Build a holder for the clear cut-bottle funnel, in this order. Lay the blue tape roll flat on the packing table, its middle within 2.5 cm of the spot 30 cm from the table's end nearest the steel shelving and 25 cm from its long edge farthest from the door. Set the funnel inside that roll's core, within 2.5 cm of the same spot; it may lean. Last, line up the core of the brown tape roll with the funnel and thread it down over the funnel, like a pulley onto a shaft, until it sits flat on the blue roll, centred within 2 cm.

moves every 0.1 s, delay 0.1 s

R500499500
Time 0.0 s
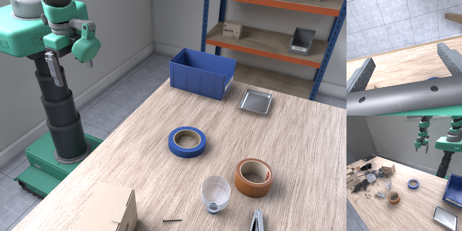C538 R430606430500600499547501588110e413489458

R513498496498500497500
R533497488495501492500
R548496483494502488500
R554495480493503487500
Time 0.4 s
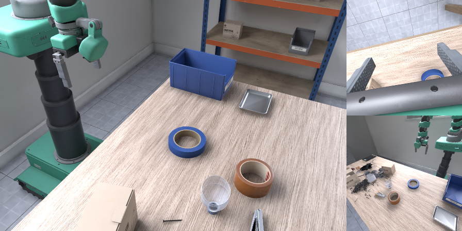C538 R440606427507600495547501588110e415489458

R556494480492503486500
R556494481492503486500
R556494479491503485500
R556494480491502485500
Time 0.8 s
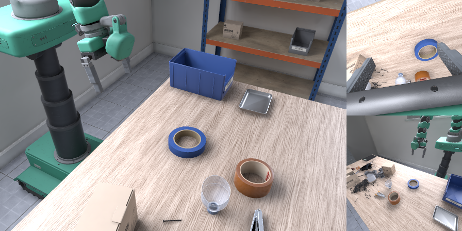C538 R464604419526595484551501586110e421492456

R555493480492502486500
R552493482493502487500
R537494486494502489500
R515497494
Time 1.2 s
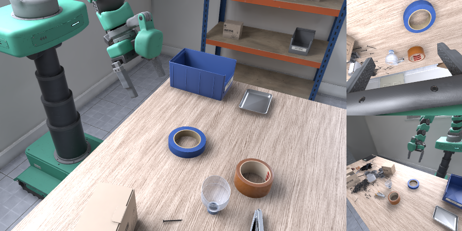C538 R487602410542587473554500584110e428498454

hold
R500498500
hold
hold
hold
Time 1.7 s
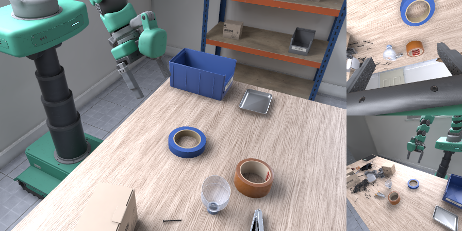C538 R488602410544585472554500584110e429500453

R499498500
R499497500
hold
hold
R501499499500500501460
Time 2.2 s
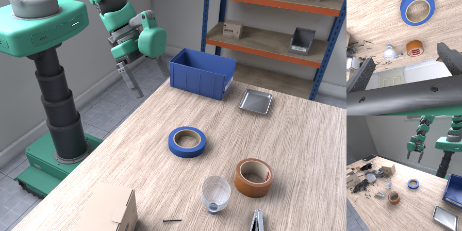C538 R488601410544585472554500584110e428499454

R508499495504503506460
R517499491509506511460
R521500493510507513460
R520498494509506512500
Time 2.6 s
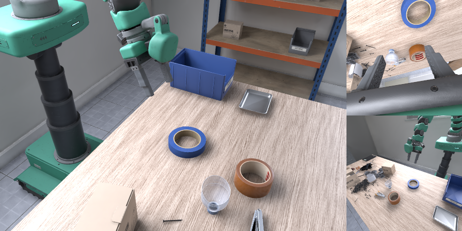C538 R493601407533592477559499581070e437500454

R518499496509505511500
R516498495508505510500
R513498494507504509500
R512498494506504508500
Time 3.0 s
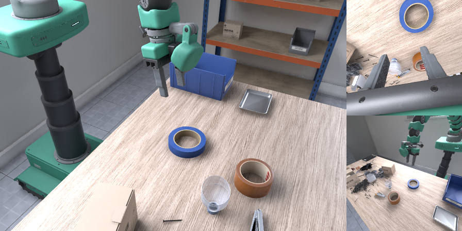C538 R501601405516598487566499575055e451507451

R507498496504503505500
R502499499
hold
R499498500500500500500
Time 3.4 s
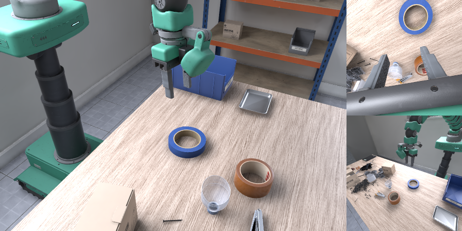C538 R504601403509599492568500573055e456514447

hold
R499501500
R499506500e503506502
R499513500e503513503
R500519502e501519502
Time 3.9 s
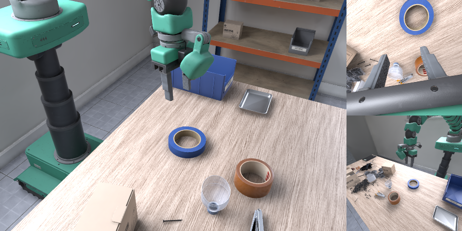C538 R504604403509599492568500573055e456515447

R499522500e500522500
R500522501e501523500
R500521500e500522500
R499518500e500520500
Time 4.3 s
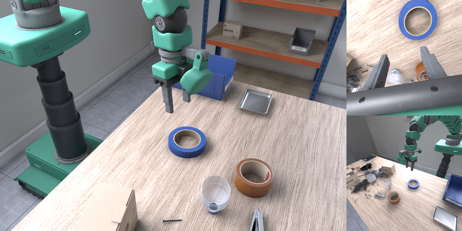C538 R504614403509599492568500573055e457525447

R499518500e500520500
R500519500e500521500
R500518500e500520500
R499517500e500519500
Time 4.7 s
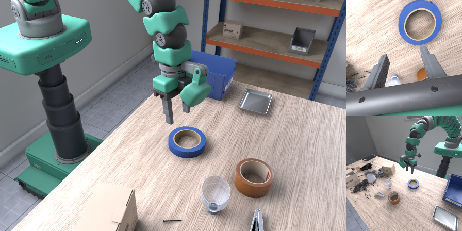C538 R504623403509599492568500573055e457534447

R499516500e499518500
R499517500e500519500
R500518501e500520500
R500517501e500519501
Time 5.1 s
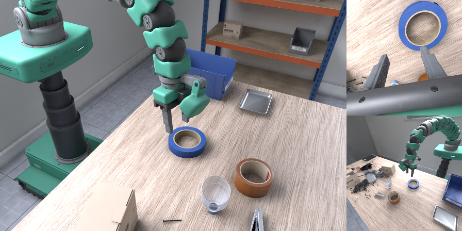C538 R504631403509599492568500573055e457542447

R499517500e500519500
R500517501e500519500
R499516500e499518500
R499510500e499515501
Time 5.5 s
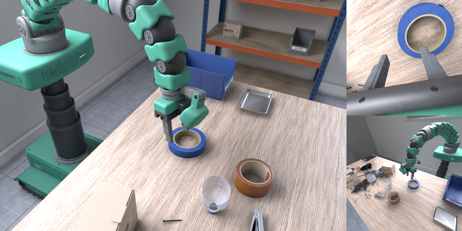C538 R504639403509599492568500573055e457550447

Re499508501
R500499501
hold
hold
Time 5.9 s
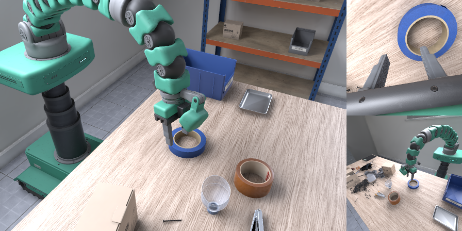C538 R504641403509599492568500573055e456554448

hold
R498510500
R498521501
R498523501501500501500
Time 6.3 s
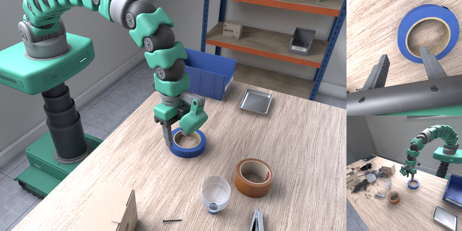C538 R504644403509599492568500573055e457555447

R498518501
R498515501500500500500
R499512501
R499507501
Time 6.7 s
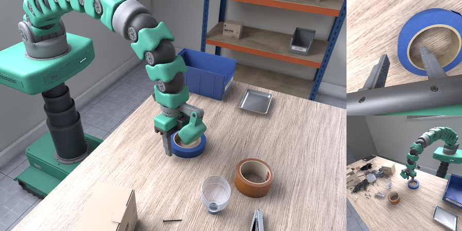C538 R503652404508599492568500573055e458560446

hold
hold
hold
R499499500500500500460
R499499500500500500460
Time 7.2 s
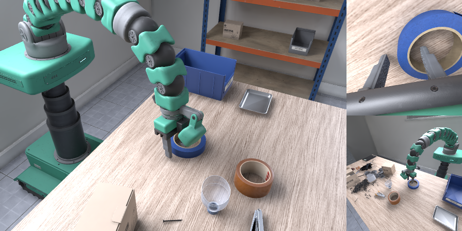C538 R503654404508599492568500573055e458561446

R499499500500500500460
R499498501500500500475
hold
hold
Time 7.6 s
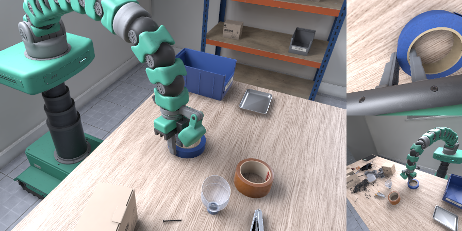C538 R503654404508599492568500573018e458561446

R500496500
R501484502
R503471506
R510466516
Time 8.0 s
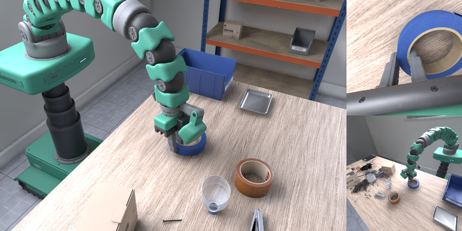C538 R504650404508599492568500573018e458560446

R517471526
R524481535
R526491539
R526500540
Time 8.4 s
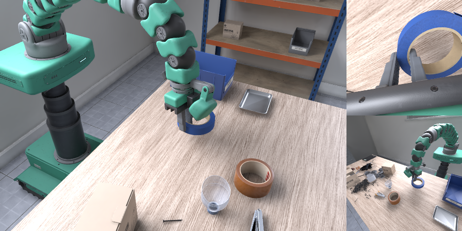C538 R512640416508599492568500573018e461552455

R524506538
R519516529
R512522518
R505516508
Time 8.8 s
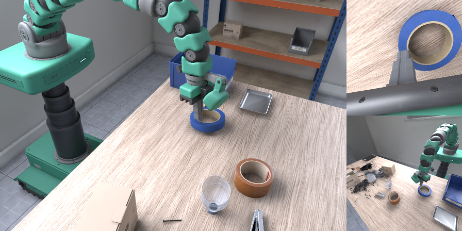C538 R521645430508599492568500573000e469554465

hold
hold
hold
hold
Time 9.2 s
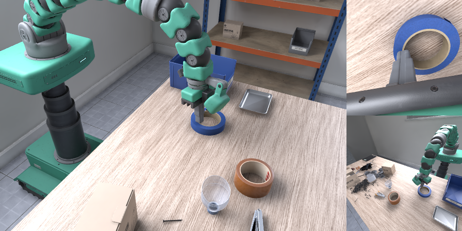C538 R522648432508599493568500573000e470556465

R499497498500500500540
R498496495500500501540
R498496494501500501540
R498497495501500501540
R498498497500500500524
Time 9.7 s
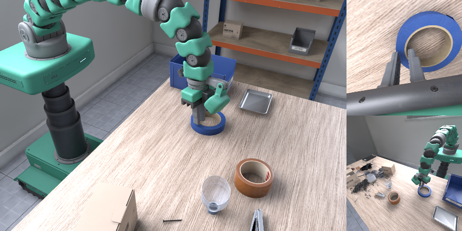C538 R522647430507600493568500573031e470557464

R499499499500500500500
hold
hold
hold
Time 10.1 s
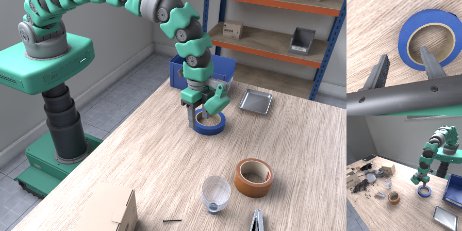C538 R521647429507600494568500573055e470557463

hold
R500505500
R500511500
R500514500
R499511501
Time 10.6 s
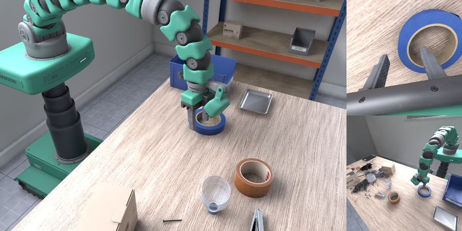C538 R521650429507600494568500573055e470559463

R499506501
R499501501
hold
hold
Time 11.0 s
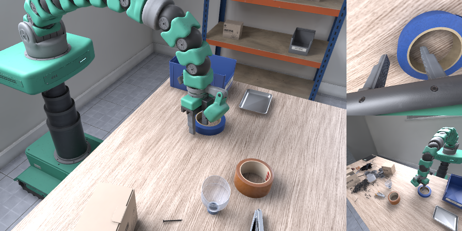C538 R521653429507600494568500573055e471561462

R499499500500500500460
R499499500500500500460
R499498500500500500460
R499498501500500500478
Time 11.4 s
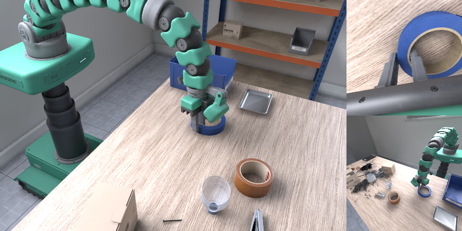C538 R521654429507600494568500573017e471561462

hold
hold
R500497500
R500490501
R500485503
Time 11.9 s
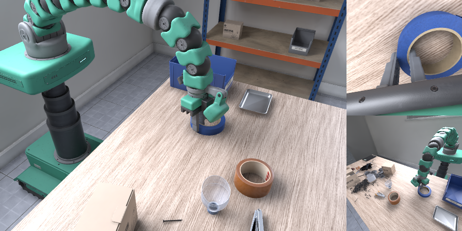C538 R521653429506600493568500573017e471561463

R500491507
R501502509
R501504507
hold
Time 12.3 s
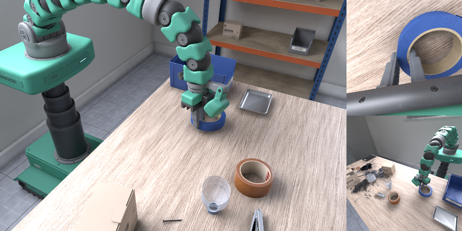C538 R522651431506600493568500573017e471559464

hold
hold
R499501500
R499504501
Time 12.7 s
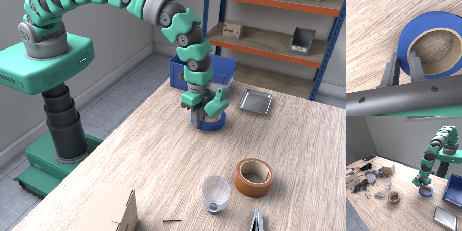C538 R522652432507600493568500573017e471559465

R499503501
R499499500500500499500
R500498500
hold
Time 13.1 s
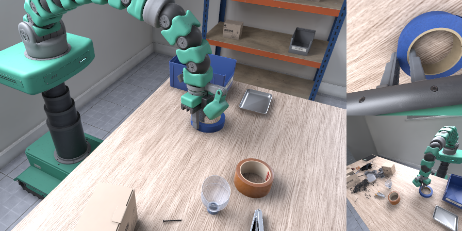C538 R521654432507600494568500573017e471560465

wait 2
R499499500500500500540
R499499500500500500540
R499499500500500500540
R499499500500500500540
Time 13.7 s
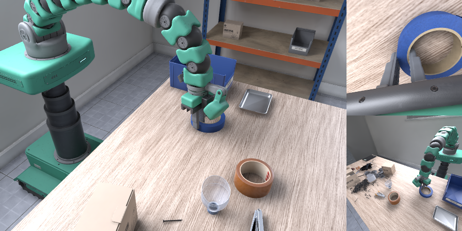C538 R522654432507600494568500573019e471560465

R500498500500500500536
hold
hold
R499499501
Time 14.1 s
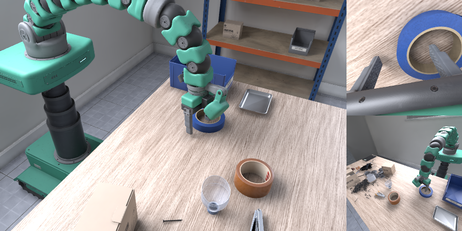C538 R522654432507600494568500573086e471560464

hold
hold
hold
R499482499
R498467496499500499500
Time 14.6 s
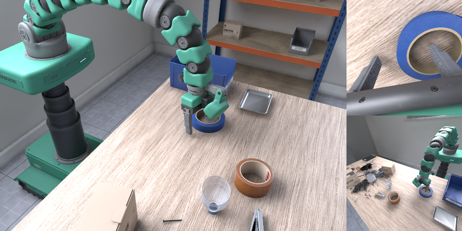C538 R521653432506600494568500573086e471560465

R496459484496501496500
R493463471493502492500
R489474460491502491500
R488487453490502490500
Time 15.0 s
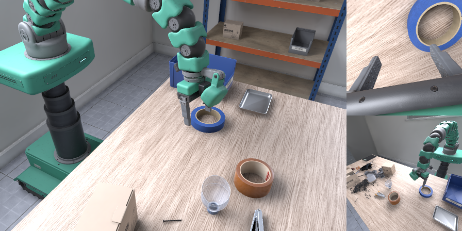C538 R519638423515598486569500572086e466549464

R486496449490502490500
R486497448489502490500
R487498448489502490500
R489499449490502490500
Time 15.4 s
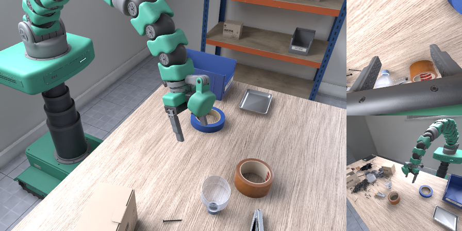C538 R514635401528592471572500570086e456547457

R491499447490502490500
R496500447489502490500
R500500451490502491500
R502499457491502492500
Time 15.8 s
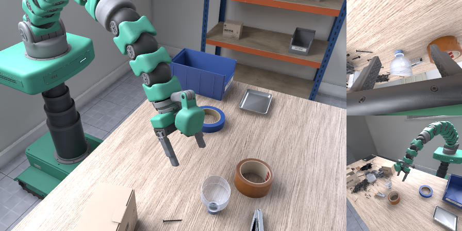C538 R511636379539582458573500568086e450552447

R502501475494501495500
R501501492
R500498499
hold
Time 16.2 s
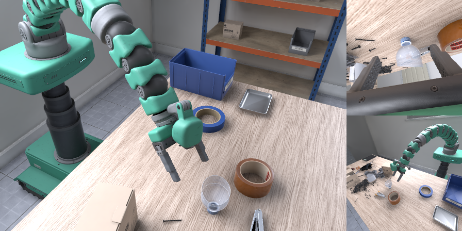C538 R512636370543577452574500567086e448558441

R501500499499500499500
R509503491497500497500
R517506481495500495500
R523508474493500493500
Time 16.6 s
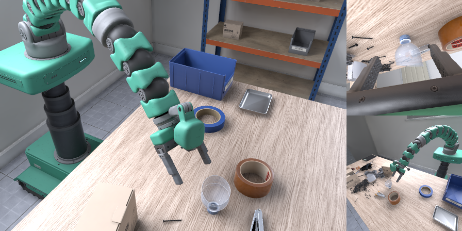C538 R515637367545574450574500567086e449560441

R524509473492500493500
R521508476494500495500
R515506482
R511503486
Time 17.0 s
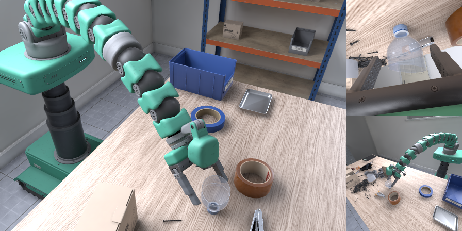C538 R525641356550566445574500567086e454575436

R508504490
R505500495
hold
R499500501
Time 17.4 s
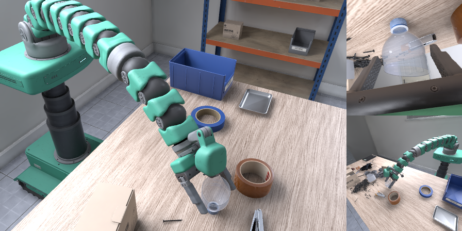C538 R528642352551566444574500567086e456584434

hold
R499499500
hold
R499499500500500500497
hold
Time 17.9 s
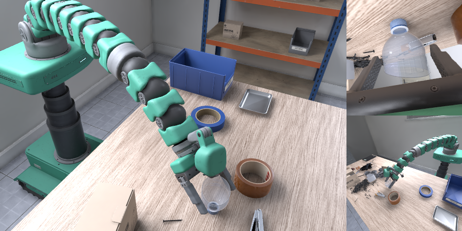C538 R528643352551566444574500567086e456584434

hold
R500498501500500500497
hold
R499498501500500500497
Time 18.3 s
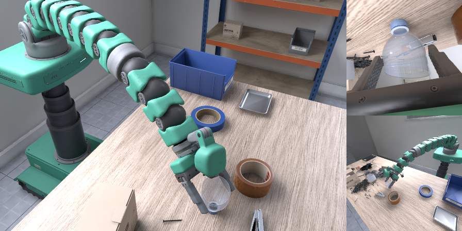C538 R528643352551566444574500567080e456584434

R499498500
R499498500500500500497
hold
R499498500500500500497
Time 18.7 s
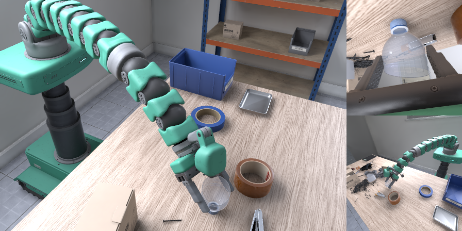C538 R528643352550566444574500567074e456584434

hold
R500499501500500500497
hold
R499498500500500500497
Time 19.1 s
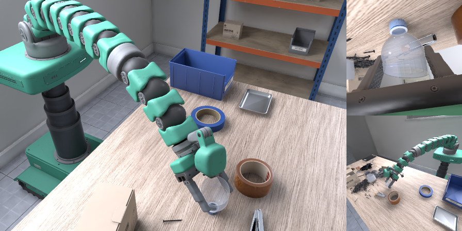C538 R528643352550566444574500567068e456584434

R499498500
R499498500500500500497
hold
hold
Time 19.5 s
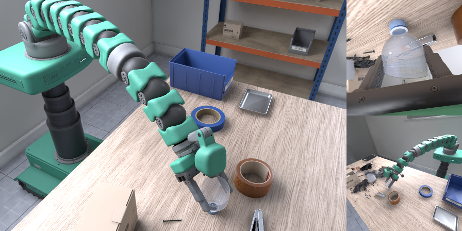C538 R528643352550566444574500567065e456584434

R500490502500499499496
R500474504500497499509
R501464513500494500500
R504464528500490500497
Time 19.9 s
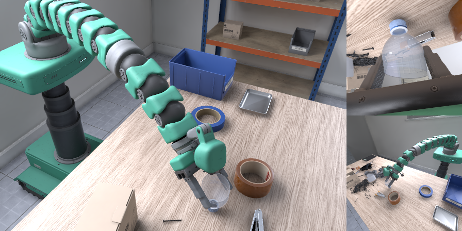C538 R527638353552566445573500568063e455580434

R504471540500487500509
R504483549500485500500
R504494554501484500509
R503497555501485500500e491481521
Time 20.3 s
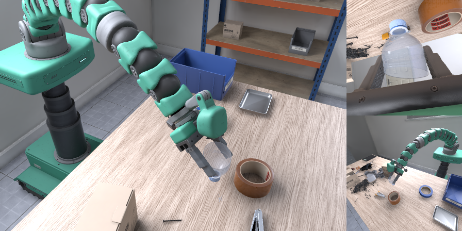C538 R529627369560565454560501580064e450562439

R503497554501485500500
R503497557501484500500
R504496556501484500500
R503496556501485500500
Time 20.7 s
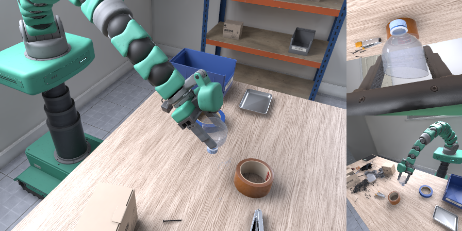C538 R530627392569565468541501591065e447554450

R503498558501484500500
R502499558501484500500
R503498558501485499500e505496533
R504499558501486499500e510493532
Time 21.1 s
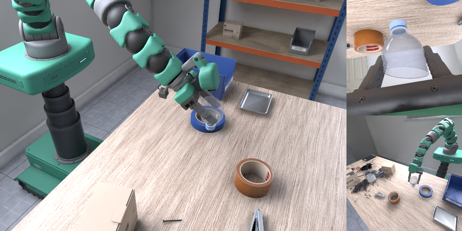C538 R531627416574566484521501598065e447553465

R504506554501489500500e512496532
R503517541501494501500e513504524
R502525527e512510514
R501516513500499500500
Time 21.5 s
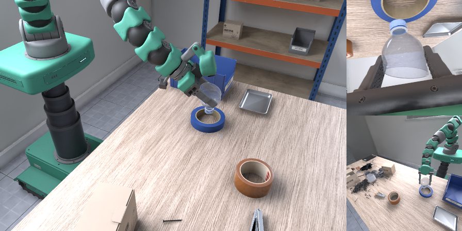C538 R532630437575566495506500600065e451552478

R500505505
hold
R500499501
R499501501
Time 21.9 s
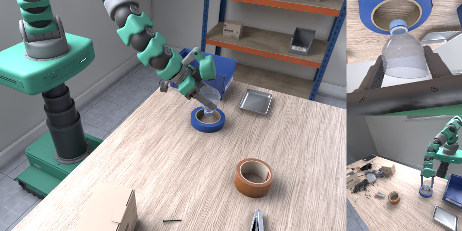C538 R533635440575566496505500600065e453554480

R500510501
R500517501
R500514501
R499508500
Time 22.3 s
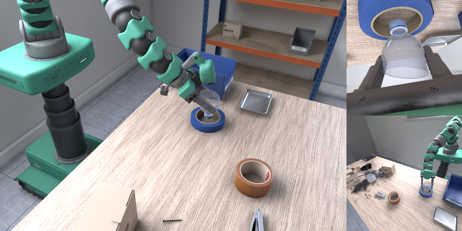C538 R533639441575566496505500600065e453557479

R499506500
R500505500
Re502501497
hold
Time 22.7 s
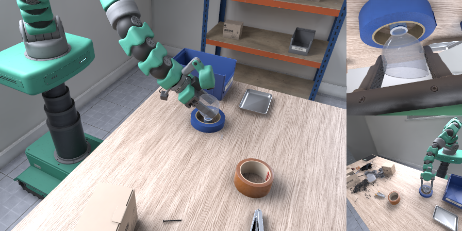C538 R533643441575566496505500600065e454560478

R499499501
hold
hold
R499498500500500500540
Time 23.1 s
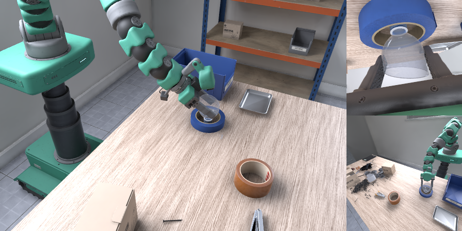C538 R533643441575566496505500600065e454559478

R499498500500500500540
R500499500500500500540
R500499500500500500527
hold
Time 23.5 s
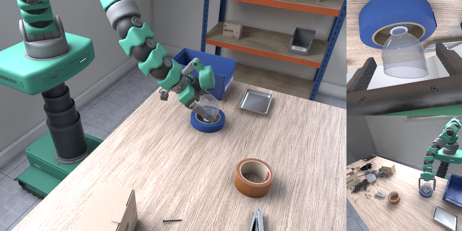C538 R533643441575566496505500600105e454559478

hold
hold
hold
R493482501
R486465501
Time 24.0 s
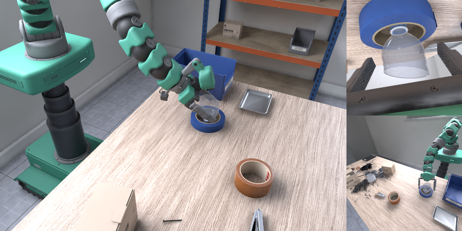C538 R533643441575566496505500600110e454559478

R482452498500502501500
R484454492501505502500
R491465475502508503500
R499483458502511505500
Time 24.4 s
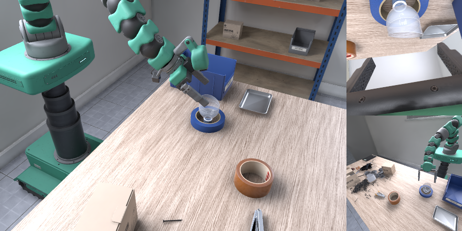C538 R526624438574567492511500599110e450546484

R505497448501512505500
R509503450501511504500
R510506451501511503500
R510508456500510503500
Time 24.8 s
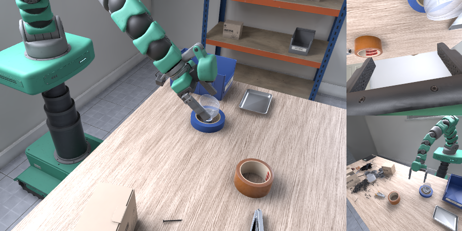C538 R528624417566573483527498596110e448545468

R509512457500510503500
R510520457501511503500
R509527457501512503500
R508532462500511504500
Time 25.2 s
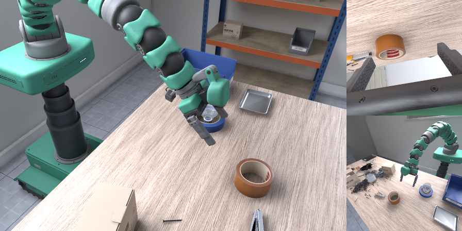C538 R532632398559577475542498591110e451554452

R505528470500509503500
R503515484499506501500
hold
hold
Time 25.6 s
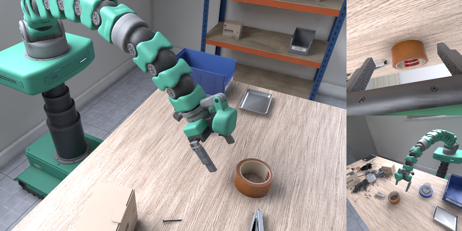C538 R534641387553579469552500586110e455567443

hold
R513503493497500494500
R526507485493500489500
R532511481491500486500
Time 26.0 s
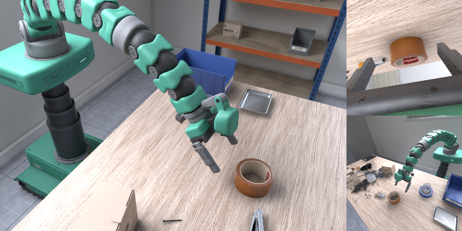C538 R538642385557575466552500586110e456569443

R532509483491500486500
R529508483493500487500
R526508487494499490500
R519506489496500494500
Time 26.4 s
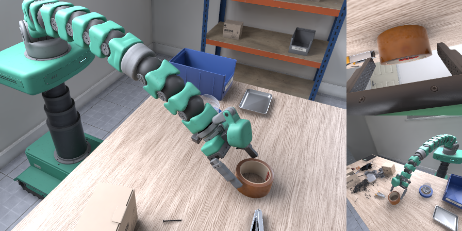C538 R551646378569560459551500586110e459586440

R514504492
R506502495
hold
hold
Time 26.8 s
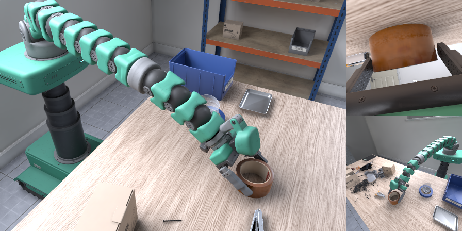C538 R556649375571556457551500586110e462598439

hold
R499499500500500500495
hold
hold
R500498501500500500495
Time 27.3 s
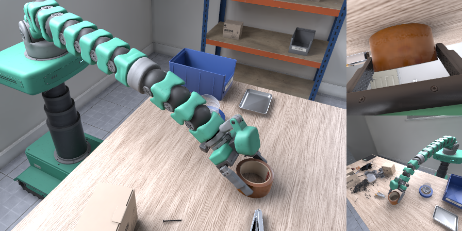C538 R556649375571556457552500586105e462598438

hold
R500498501500500500495
hold
R499498500500500500495
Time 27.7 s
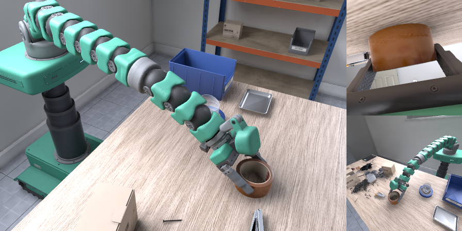C538 R556649375571556457552500586096e463598439

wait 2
R499496501
R498484505
R496470511500499499500
R493461517500495500500
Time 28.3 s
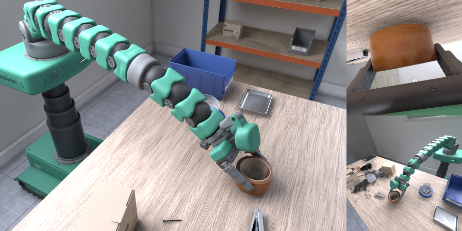C538 R556645376571556457551500586096e462595439

R492461521500490500500
R491464527500488500500
R490470531501488499500e472482501
R489474535501488500500e474484504
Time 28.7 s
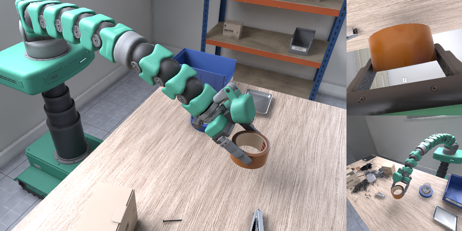C538 R552630386576556466540501592096e454580440

R487479537501488500500
R486483540501488500500
R486485541501488499500
R488489534501490499500
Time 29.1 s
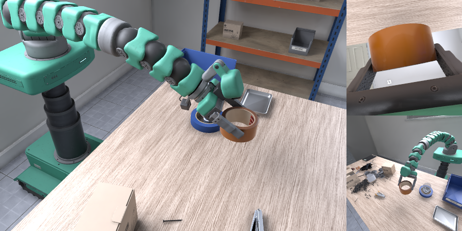C538 R546622402580556479525501597096e443575443

R492491524501493499500e486497505
R495495519501494500500e496486509
R495496517500495500500e502478514
R495496517500495500500e505476518
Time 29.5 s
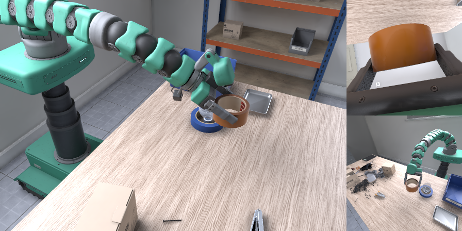C538 R543621413582556488515500599096e436573447

R493496517500496500500e508475522
R493496519500495500500e510476525
R492497521500495500500e511479526
R492497522500495500500e511483525
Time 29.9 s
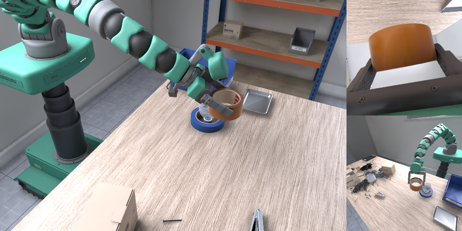C538 R540620420583556494508500600096e438563455

R491499528500493501500e511485527
R488501537500490501500e513485532
R486503540501491500500e516486534
R487502536501494500500e515487533
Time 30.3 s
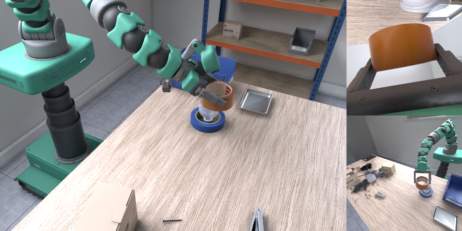C538 R535621432583555502497501600096e443557468

R492502527e511490526
R497500515e506493512
Re501499503
hold
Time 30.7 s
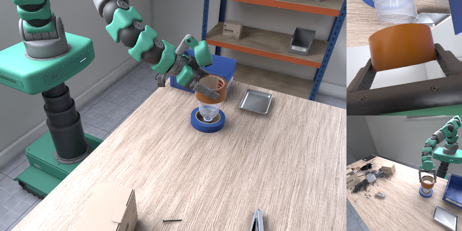C538 R532622441583556505494500600096e447553478

R500498502
R499501501
R499509502e504502497
R500515501e505503494
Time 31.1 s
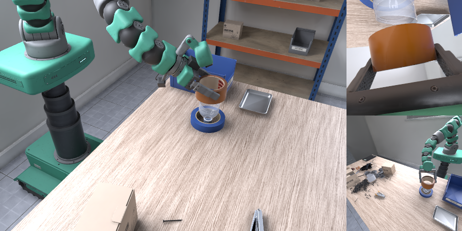C538 R532623441583556506493500600096e447553478

R500517501e506504492
R499518500e505506492
R499523501
R499524501
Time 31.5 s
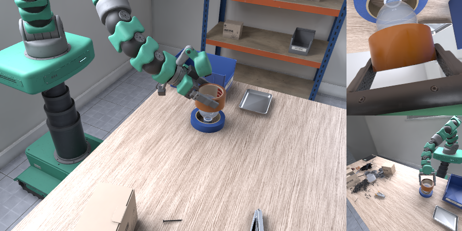C538 R532632441583556506493500600096e449555475

R499521501
R500518500e503512493
R500513500e504506491
R499508501
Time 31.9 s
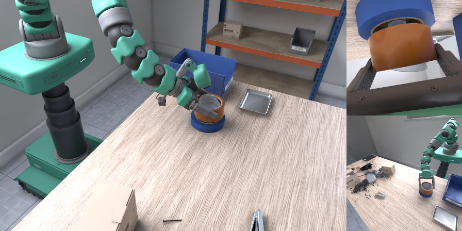C538 R532641441583556506493499600096e451561472

R499502501
hold
R500499500500500500500
hold
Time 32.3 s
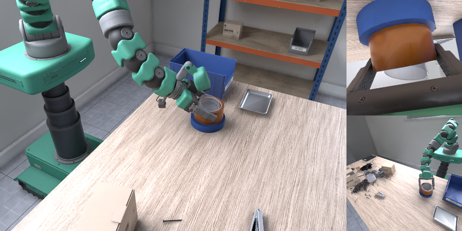C538 R532643442583556506493500600096e451562471

R500499500500500500514
hold
hold
hold
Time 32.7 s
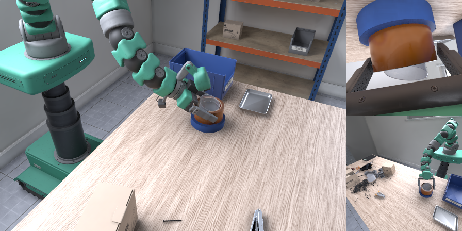C538 R532643442582556506493500600110e451562471

hold
hold
R493490499
R486482499
R479475499
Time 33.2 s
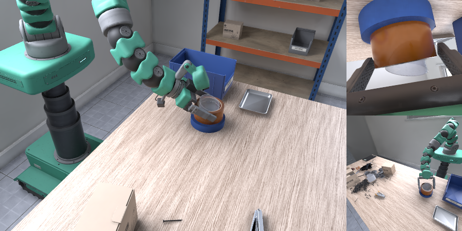C538 R531640441583556506493500600110e451561471

R476472500
R473467499
R473467500
R474468499
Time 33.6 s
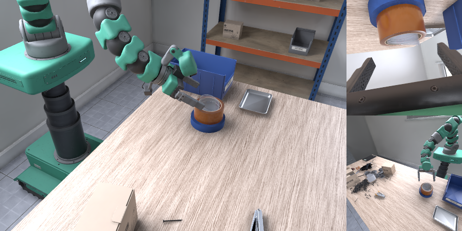C538 R520628440583556505493500600110e446551476

R477472499
R486483500
R495494500
hold
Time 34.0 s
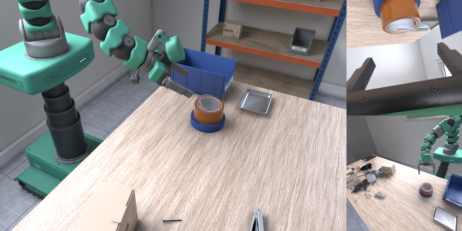C538 R512619440583556506493500600110e441542479

hold
hold
hold
hold
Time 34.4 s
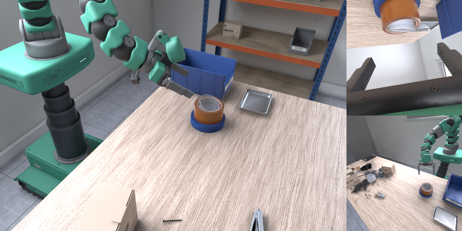C538 R512619440582556506493500600110e441542479

hold
hold
hold
hold
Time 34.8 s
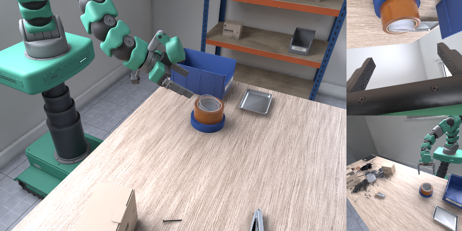C538 R512619440582556506493500600110e441542479

done
